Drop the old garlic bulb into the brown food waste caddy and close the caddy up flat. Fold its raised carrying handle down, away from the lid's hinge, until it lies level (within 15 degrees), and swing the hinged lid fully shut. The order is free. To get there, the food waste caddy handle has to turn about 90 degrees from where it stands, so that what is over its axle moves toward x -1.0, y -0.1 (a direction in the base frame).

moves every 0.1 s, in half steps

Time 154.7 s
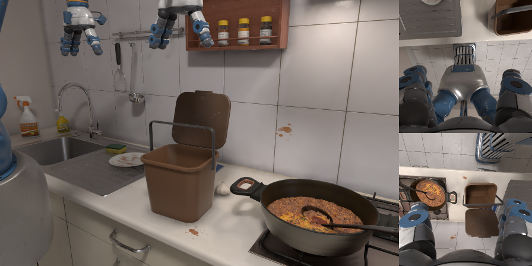C515 R489489419500600500417500556114t500428616i515570617m485570617e427438372 L411492470500600500583500444115t500572616i515429617m485429617e336436450

hold
R500504500 L500504500
R500518500e500518500 L500518500e500518500
R498534499e500536500 L500534500e500536500
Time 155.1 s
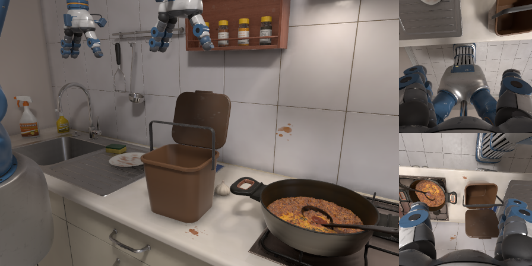C515 R489492419500600500417500556114t500428616i515570617m485570617e427440372 L411495470500600500583500444115t500572616i515429617m485429617e336437450

R498546499e500544500 L498546499e500544500
R501548498e500542500 L500548500e500542500
R501548498e500542500 L500548500e500542500
R500544500e500542500 L499544497e500542500
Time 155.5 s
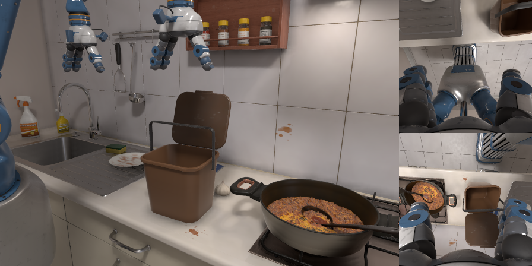C515 R489503418500600500417500556114t500428616i515570617m485570617e427449372 L411506470500600500583500444115t500572616i515429617m485429617e337446450

R500540500e500542500 L498540499e500542500
R500534500e500542500 L500534500e500542500
R498522499e500536500 L500522500e500536500
R498508499
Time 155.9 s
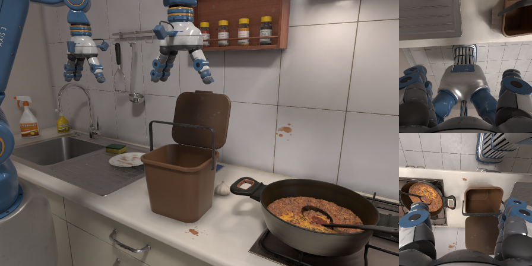C515 R489509419500600500417500556114t500428616i515570617m485570617e427458372 L411512470500600500583500444115t500572616i515429617m485429617e336455450

hold
hold
hold
hold
R499508519503514499500t500503500i500496500m500496500
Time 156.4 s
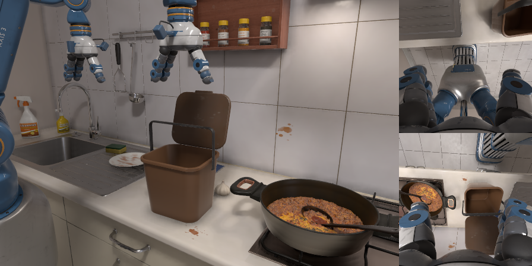C515 R489509418500600500417500556114t500428616i515570617m485570617e427458372 L411512470500600500583500444115t500572616i515429617m485429617e336455450

R495516537505528498500t500510500i500490500m500490500
R494518545505534498500t500512500i500488500m500488500
R493518543505536498500t500511499i500489499m500489499
R494518541505536498500t500510499i500490499m500490499
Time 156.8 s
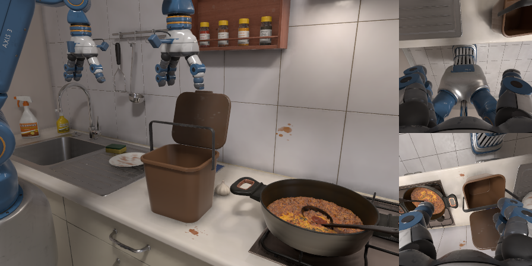C515 R488513427502600503433499574097t500439616i515559618m485559618e428459374 L411512470500600500583500444115t500572616i515429617m485429617e336455450

R495518539507536499500t500511500i500489500m500489500
R496516535507536499500t500512500i500488500m500488500
R494516534507536499500t500512500i500488500m500488500
R494518534506536500500t500501500i500499500m500499500
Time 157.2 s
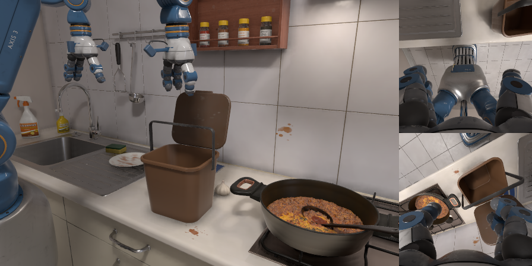C515 R487517435504600507456496590073t500451616i515547618m485547618e430459377 L411512470500600500583500444115t500572616i515429617m485429617e336455450

R495518533508536501500t500506500i500495500m500495500
R496518531508536501500t500502500i500498500m500498500
R496518531508536501500t500505500i500495500m500495500
R495518533508536501500t500504499
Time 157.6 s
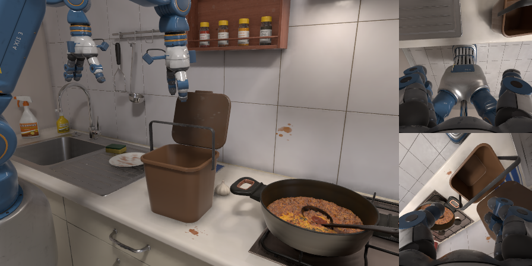C515 R486521443506599511482490598066t500455616i515544618m485544618e431460380 L411512470500600500583500444115t500572616i515429617m485429617e336455450

R495520533508536501500t500512498i500490499m500490499
R496520531508536501500t500502500i500498500m500498500
R496520531508536501500
R496524531508536501500
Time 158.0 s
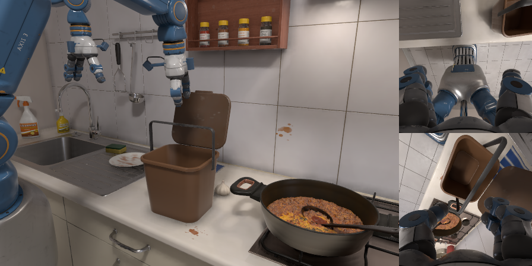C515 R485526450508599515510484598056t500460616i515539617m485539617e432460383 L411512470500600500583500444115t500572616i515429617m485429617e336455450

R496526531510536502500
R496530531509536504500
R495534528509534504500t500499500
R495536522509532504500
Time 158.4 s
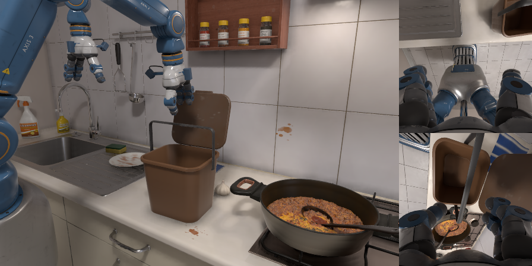C515 R484533457511598519536479591059t500459616i515540618m485540618e433461386 L411512470500600500583500444115t500572616i515429617m485429617e336455450

R498534516507528503500
R499522508504516502500
R499508502
hold
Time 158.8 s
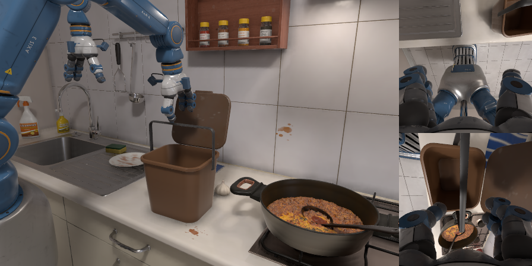C515 R484538459512597520548476584059t500458616i515540618m485540618e434462388 L411512470500600500583500444115t500572616i515429617m485429617e336455450

hold
hold
hold
R502526505503500499500
R503556508505500498500
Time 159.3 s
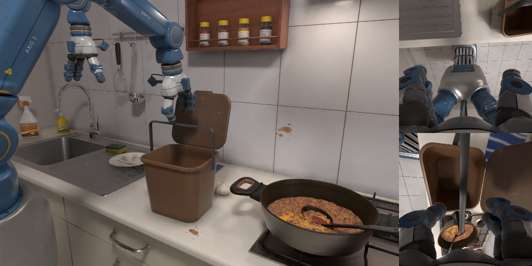C515 R484540459512597521548475584059t500458616i515540618m485540618e434462388 L411512470500600500583500444115t500572616i515429617m485429617e336455450

R498574499506500496500
R489574485506500496500
R472554454506500496500
R457536426505500498500
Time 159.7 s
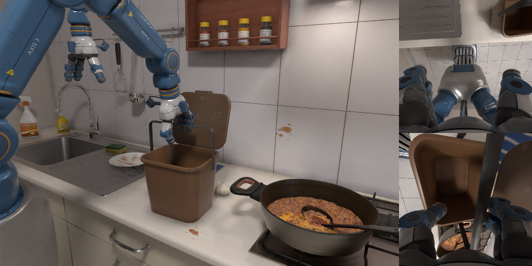C515 R481555455515596525547471583059t500458616i515540618m485540618e435463387 L411512470500600500583500444115t500572616i515429617m485429617e336456450

R458550424
R466574440 L499500497
R479578463497500503500
R485568474494500504500
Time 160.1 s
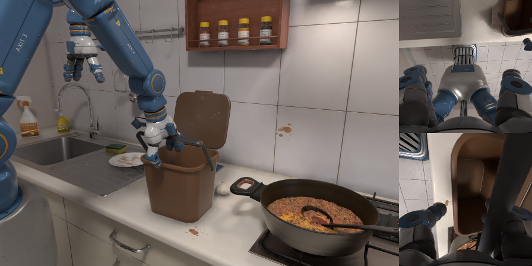C515 R474568442514596526547470583059t500458616i515540618m485540618e434462383 L411512469500600500583500444115t500572616i515429617m485429617e336455450

R485548474
R483528469
R487512479
hold
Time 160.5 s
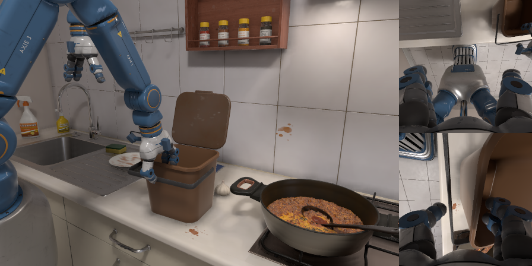C515 R471576437513596525547472583059t500458616i515540618m485540618e436463384 L411512469500600500583500444115t500572616i515429617m485429617e336455450

hold
hold
R510474496505498504500t500498500i500503500m500503500
R523450492510498508500t500496500i500504500m500504500
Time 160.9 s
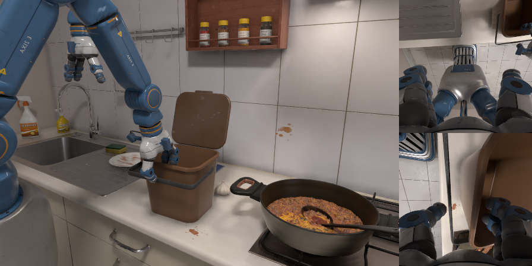C515 R472574437512596526547472584060t500458616i515540618m485540618e436463382 L411512470500600500583500444115t500572616i515429617m485429617e336455450

R552444489516500513500i500504500m500504500
R580448494524500516500
R598460500528498520500
R604472504528498520500
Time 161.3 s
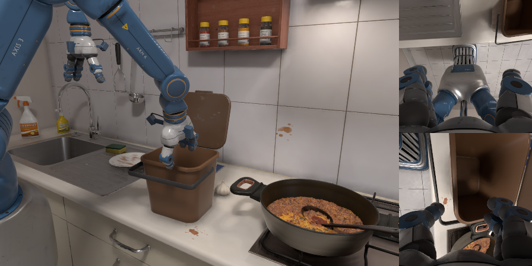C515 R487563436501592540551465579067t500454616i515544618m485544618e440466375 L411512470500600500583500444115t500572616i515429617m485429617e336455450

R604486506530498521500
R601496507530498521500
R601510512530498521500
R598522519530498521500
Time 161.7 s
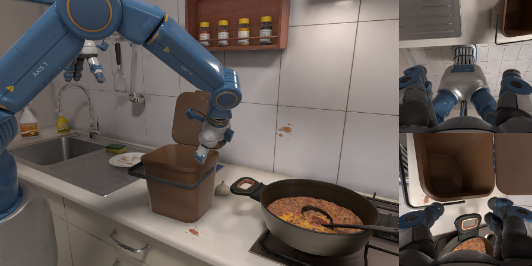C515 R510561438486579559556457571067t500454616i515544618m485544618e457481375 L411512469500600500583500444115t500572616i515429617m485429617e336455450

R584544526528500522500
R565564536528500522500
R526580541526498520500
R490586544524498516500
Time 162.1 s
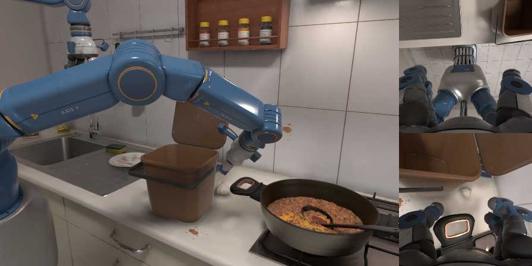C515 R524574445473562574562453563067t500454616i515544618m485544618e472509379 L411512470500600500583500444115t500572616i515429617m485429617e336455450

R472568536519500512500
R471546523511500509500
R481522509505500504500
hold
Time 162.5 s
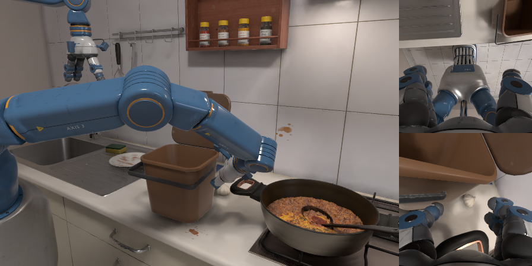C515 R519585450469553579565452558067t500454616i515544618m485544618e474518380 L411512470500600500583500444115t500572616i515429617m485429617e336455450

hold
R485500509
R473500517
R467498523
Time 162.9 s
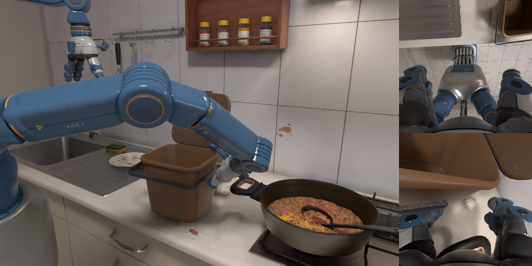C515 R516585452469553579565452558067t500454616i515544618m485544618e474516379 L411512470500600500583500444115t500572616i515429617m485429617e337455450

R461498525
R461500525
R467500521
R479500513
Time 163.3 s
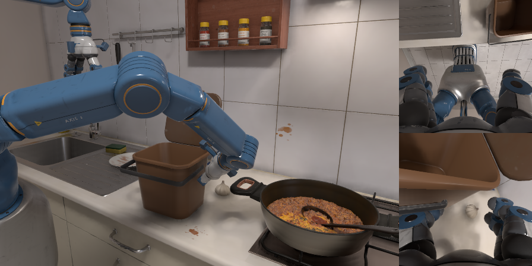C515 R508585457469553579565452558067t500454616i515544618m485544618e473511380 L411512470500600500583500444115t500572616i515429617m485429617e337455450

hold
hold
R500498500
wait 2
R515500500490506502500
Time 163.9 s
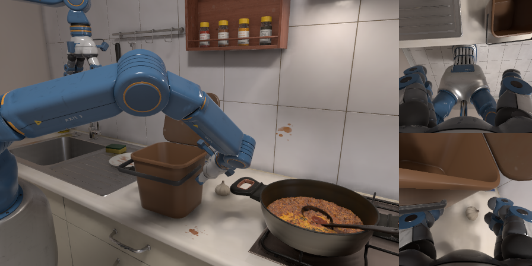C515 R507585458469553579565452558067t500454616i515544618m485544618e473511380 L411512470500600500583500444115t500572616i515429617m485429617e336455450

R532504502479514504500
R537508511474518506500
R537514515472520506500
R535518521472520504500
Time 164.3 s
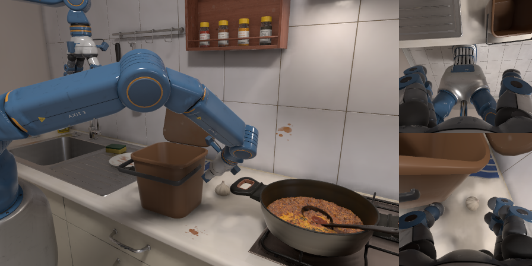C515 R515587460475566571574465557067t500454616i515544618m485544618e472510387 L411512470500600500583500444115t500572616i515429617m485429617e336455450

R531520524473520502500
R531522524473522502500
R531520524474522500500
R528518522478522500500
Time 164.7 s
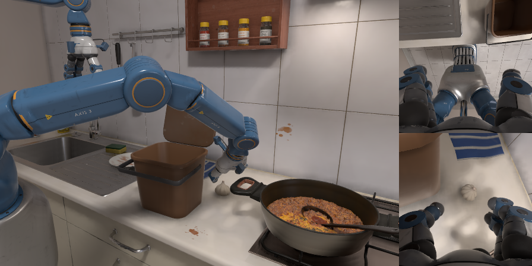C515 R522592465485578560583478551067t500454616i515544618m485544618e470513399 L411512470500600500583500444115t500572616i515429617m485429617e336455450

R522516520481518499500
R513508510489512500500
R503502503
hold
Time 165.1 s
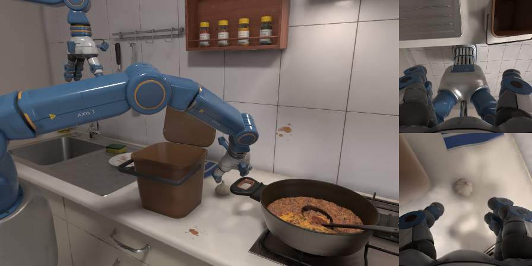C515 R525594468490583554588482544067t500454616i515544618m485544618e469515404 L411512470500600500583500444115t500572616i515429617m485429617e336455450

hold
hold
R500500500
R498510506
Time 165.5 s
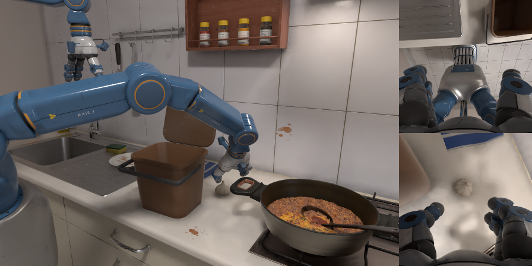C515 R525594468490583554588482544067t500454616i515544618m485544618e469515404 L411512470500600500583500444115t500572616i515429617m485429617e336455450

R495526517500504500500
R491542531
R486554540500504500500
R485556541
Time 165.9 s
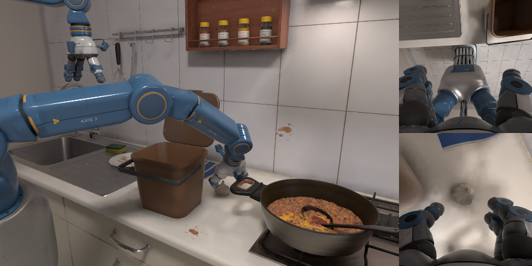C515 R523604475491583555589482542067t500454616i515544618m485544618e469522408 L411512470500600500583500444115t500572616i515429617m485429617e336455450

R488552538
R491544531t500505500i500495500m500495500
R494534524
R496522516t500502500i500498500m500498500
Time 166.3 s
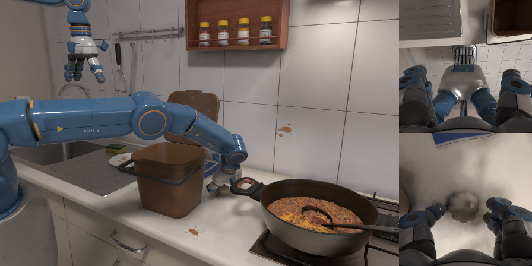C515 R521613482491583555589482542061t500457616i515541618m485541618e468533414 L411512470500600500583500444115t500572616i515429617m485429617e336455450

R498510506t500504499i500497499m500497499
Rt500502500i500498500m500498500
Rt500504499i500497499m500497499
Rt500507499i500494499m500494499
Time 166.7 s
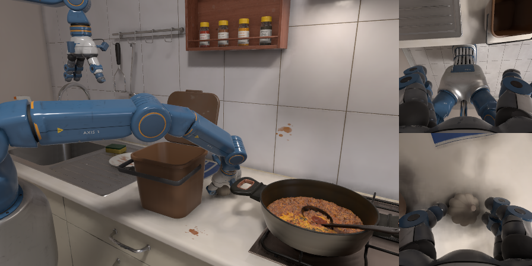C515 R521614482491583555589482542056t500460615i515539617m485539617e468534414 L411512470500600500583500444115t500572616i515429617m485429617e336455450

Rt500502500i500498500m500498500
Rt500504501i500496501m500496501
Rt500504501i500496501m500496501
hold
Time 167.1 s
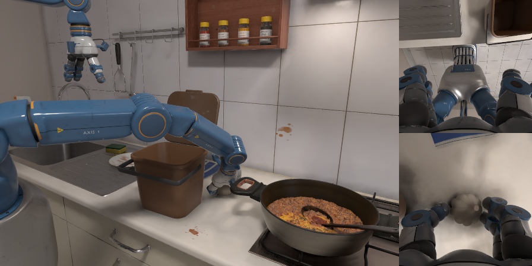C515 R521614482492583555589482542048t500465616i515535618m485535618e468534414 L411512470500600500583500444115t500572616i515429617m485429617e336455450

Rt500505500i500495500m500495500
Rt500500499i500495500m500500499
Rt500499500i500495500
Rt500503499i500498499m500497499
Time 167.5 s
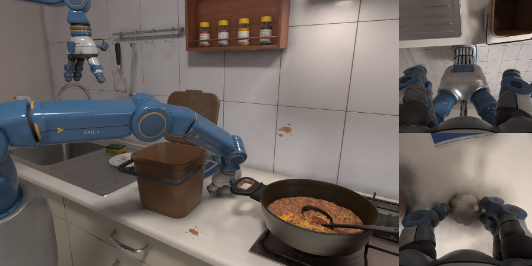C515 R521614482492583555589482542046t500464616i515531618m485535617e468534414 L411512470500600500583500444115t500572616i515429617m485429617e336455450

Rt500509498i500496499m500493499
Rt500514496i500493497m500490498
Rt500514495i500491497m500489497
R504488495498500499500t500512496
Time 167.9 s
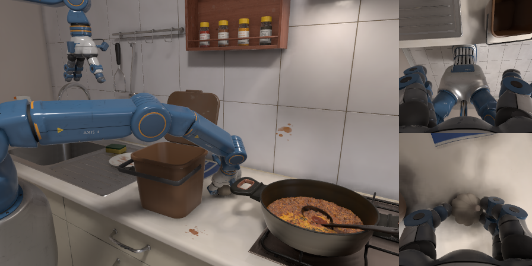C515 R521614482492583555589482542042t500468616i516531618m484534617e468534414 L411512470500600500583500444115t500572616i515429617m485429617e336455450

R512468486
R522444474496498498500
R528428464497498497500
R527428466497498497500
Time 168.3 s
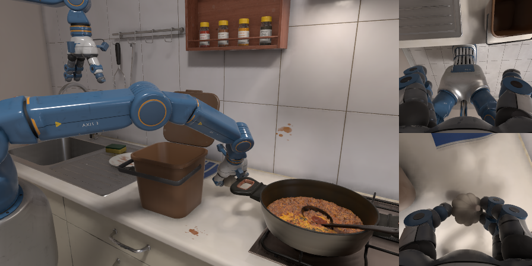C515 R526601476493585553588481543042t500468616i516531618m484534617e468527412 L411512470500600500583500444115t500572616i515429617m485429617e336455450

R520444474496498498500
R512466486
hold
R501498498
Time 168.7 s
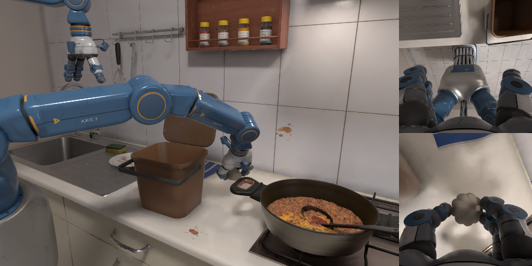C515 R528595473493585551588481544042t500468616i516531618m484534617e469523410 L411512470500600500583500444115t500572616i515429617m485429617e336455450

hold
hold
R499476487496498498500
R499450471493498495500
R495426461492496492500
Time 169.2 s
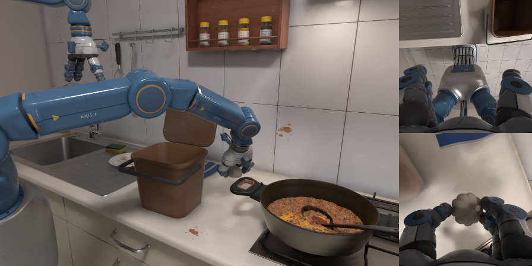C515 R529590471494587549587481545042t500468616i516531618m484534617e468516408 L411512470500600500583500444115t500572616i515429617m485429617e336455450

R484414454488494493500
R470408457486494492500
R457410463484494491500i499490497m501489497
R440418473484492491500
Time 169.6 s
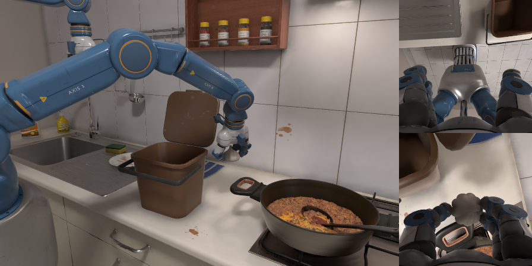C515 R523571462498591541584480550042t500468616i515531618m484534617e461494403 L411512470500600500583500444115t500572616i515429617m485429617e337455450

R425430482484492491500
R410448493482492490500
R401466504482492492500
R397488513482492492500
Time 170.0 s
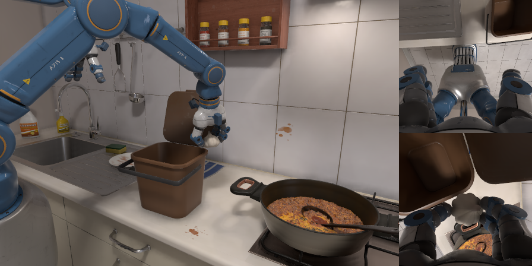C515 R504559460502596530579480557042t500468616i515531618m484534617e447475401 L411512469500600500583500444115t500572616i515429617m485429617e337455450

R398506520483492493500
R403528525483492493500
R411546526483492493500e460490544
R428564526485492494500
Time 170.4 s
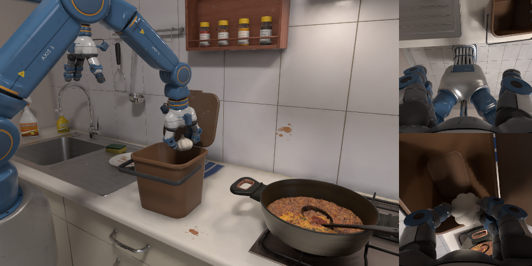C515 R483565465507598518575483564042t500468616i515531618m484534617e437469406 L411512469500600500583500444115t500572616i515429617m485429617e337456450

R447576523487494495500t500508498i499493498m501491498
R470570514491496496500t500503499i500497499m500497499
R488552508494496498500t500499500i500501500m500501500
R496528500496498498500t500499500
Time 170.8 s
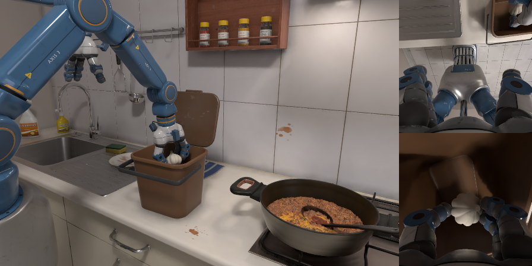C515 R476579468509599511572486568044t500467616i515532618m484535618e435474417 L411512470500600500583500444115t500572616i515429617m485429617e336456450

R498508499t500498500i500502500m500502500
Rt500498500i500502500m500503500
Rt500494500i500507500m500506500
Rt500492500i500508500m500507500
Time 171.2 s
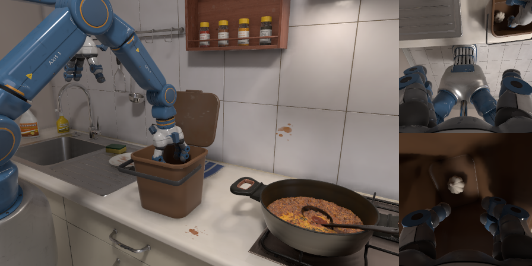C515 R476581468510599510571486569049t500464616i515535618m484537618e435475418 L411512470500600500583500444115t500572616i515429617m485429617e336456450

Rm500504500
hold
hold
hold
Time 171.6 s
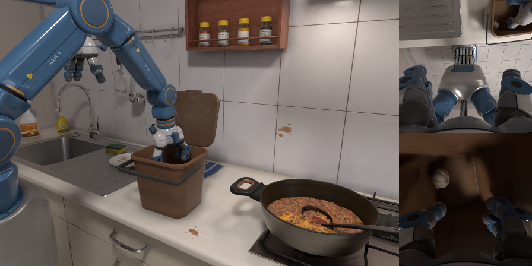C515 R476581468510599510571486569060t500458616i515541618m484541618e435475418 L411512470500600500583500444115t500572616i515429617m485429617e336456450

hold
hold
hold
hold
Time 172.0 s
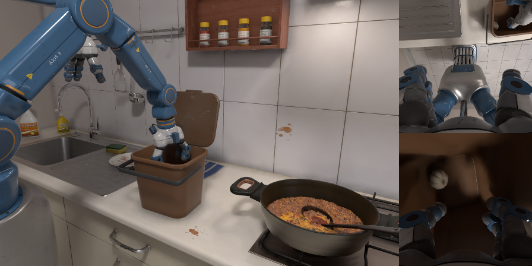C515 R476581468510599510571486569061t500457616i515541618m484541618e435475418 L411512470500600500583500444115t500572616i515429617m485429617e336456450

hold
R499474497500498500500t500498500i500502500m500502500
R497444497503496499500m500503500
R497418497505494498500t500498500
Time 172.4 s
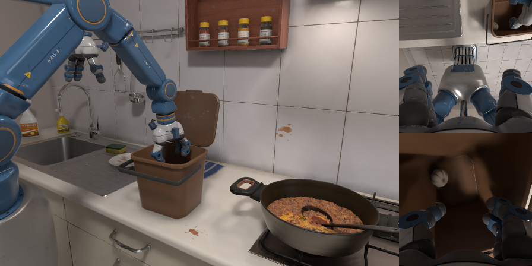C515 R476575468510599511570485569063t500457616i515542618m484542618e434472414 L411512470500600500583500444115t500572616i515429617m485429617e336456450

R496404498503492497500
R499398502504490495500t500499500
R500398504506490496500
R503396508506490496500
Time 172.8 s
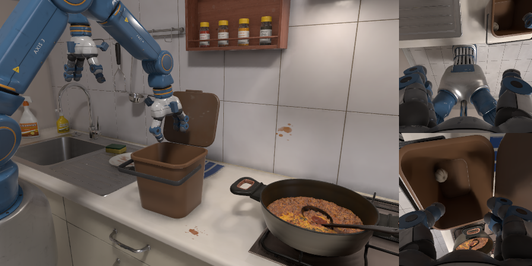C515 R475553468512598516565480573065t500455616i515543618m484543618e429464404 L411512470500600500583500444115t500572616i515429617m485429617e337456450

R506396511506490496500
R509400519506490496500
R514404528504490495500
R524410540504490495500
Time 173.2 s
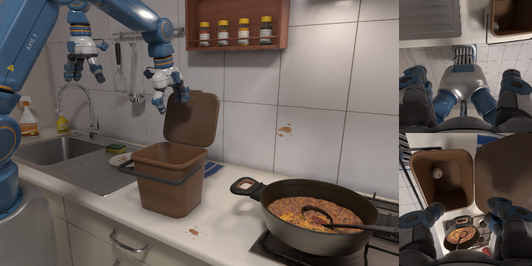C515 R478531472514597521558475577065t500455616i515543618m484544618e427461399 L411512469500600500583500444115t500572616i515429617m485429617e336456450

R532422554507490494500
R542448570507492494500
R549474581504492495500
R552502584504492495500
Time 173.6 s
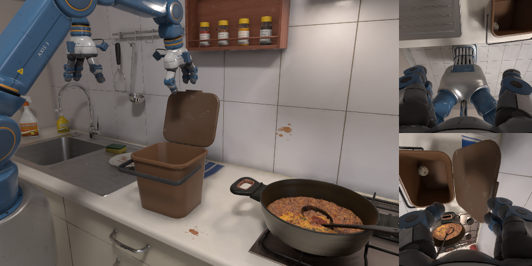C515 R486518487516595526552470580065t500455616i515543618m484544618e431468411 L411512469500600500583500444115t500572616i515429617m485429617e336456450

R550522582504492495500
R538528564504494495500
R526524541503496497500
R513512521
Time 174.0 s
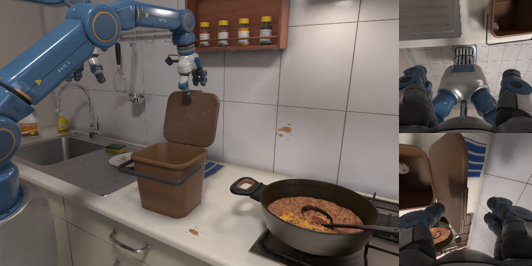C515 R495523501517594529547467582065t500455616i515543618m484544618e438482425 L411512470500600500583500444115t500572616i515429617m485429617e336456450

R504504506503500499500
hold
hold
R496524494
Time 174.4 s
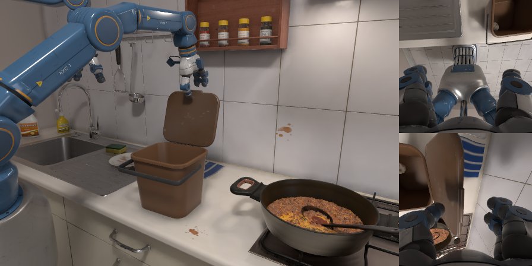C515 R495524501517594530547466581065t500455616i515543618m484544618e438483425 L411512470500600500583500444115t500572616i515429617m485429617e336456450

R491546485
R481544468
R471528451
R458504428503500497500
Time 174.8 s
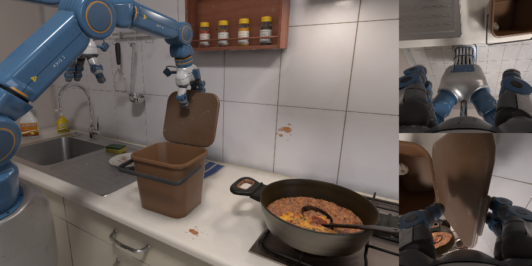C515 R491533495517594530547466581065t500455616i515543618m484544618e435475417 L411512470500600500583500444115t500572616i515429617m485429617e337456450

R448486411506500496500
R443488403
R444502405
R450528412
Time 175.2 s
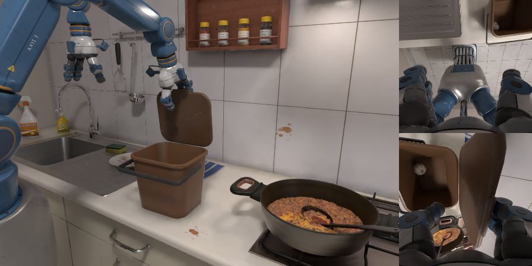C515 R480531475519592533546462580065t500455616i515543618m484544618e428461396 L411512469500600500583500444115t500572616i515429617m485429617e337456450

R453552420
R459572431
R466584442
R474592454
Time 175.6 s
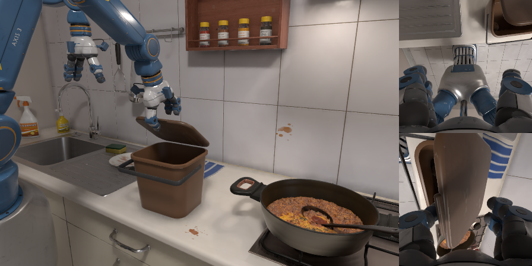C515 R471546460519593533546462580065t500455616i515543618m484544618e426458385 L411512469500600500583500444115t500572616i515429617m485429617e337456450

R478594465
R482578471
R485554474
R484532472
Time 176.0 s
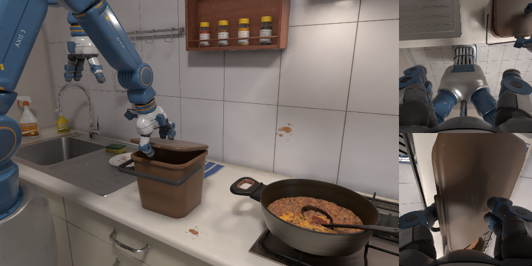C515 R467563453519593532547463580066t500455616i515543618m484544618e427459388 L411512470500600500583500444115t500572616i515429617m485429617e336456450

R483516469
R487506479
hold
hold
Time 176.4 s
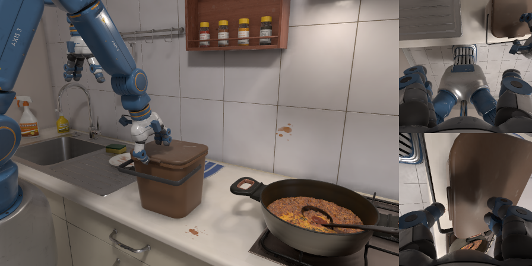C515 R465565449519593533547462580066t500455616i515543618m484544618e427458386 L411512469500600500583500444115t500572616i515429617m485429617e336456450

hold
R499478497497500501500
R497456492495500502500
R495434491491500505500
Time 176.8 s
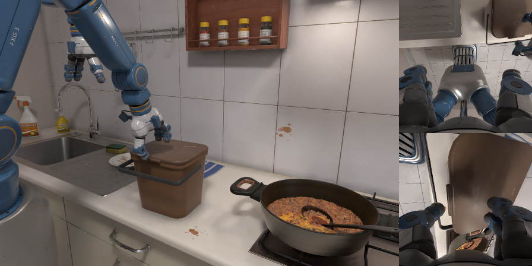C515 R465560449518593531547464581066t500455616i515543618m484544618e425458382 L411512470500600500583500444115t500572616i515429617m485429617e337456450

R495422491491500507500
R495416491489500506500
R495420491489500506500
R496436494491500505500
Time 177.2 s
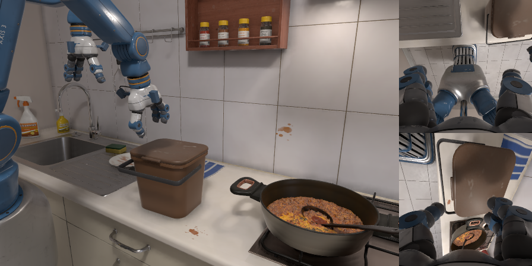C515 R464543447514596523548473583066t500455616i515543618m484544618e422456373 L411512470500600500583500444115t500572616i515429617m485429617e337456450

R495456496
R499480497497500501500
R500494500
hold
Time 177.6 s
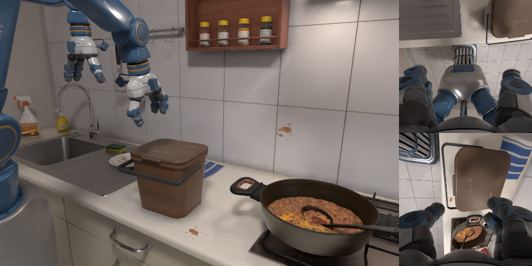C515 R463537446512597521549476584066t500455616i515543618m484544618e422456371 L411512469500600500583500444115t500572616i515429617m485429617e336456450

hold
hold
hold
hold
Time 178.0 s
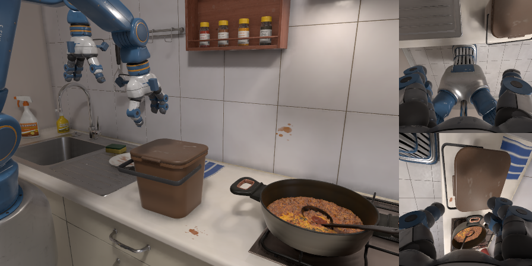C515 R463537446512597521549476584066t500455616i515543618m484544618e422456371 L411512469500600500583500444115t500572616i515429617m485429617e336456450

hold
hold
hold
hold
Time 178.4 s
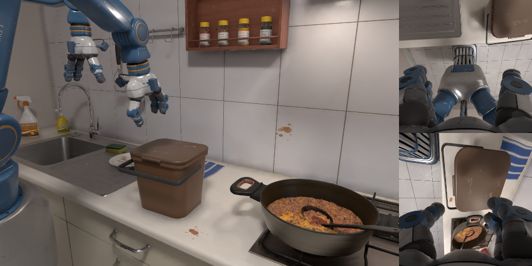C515 R463537446512597521549476584066t500455616i515543618m484544618e422456372 L411512470500600500583500444115t500572616i515429617m485429617e336456450

done
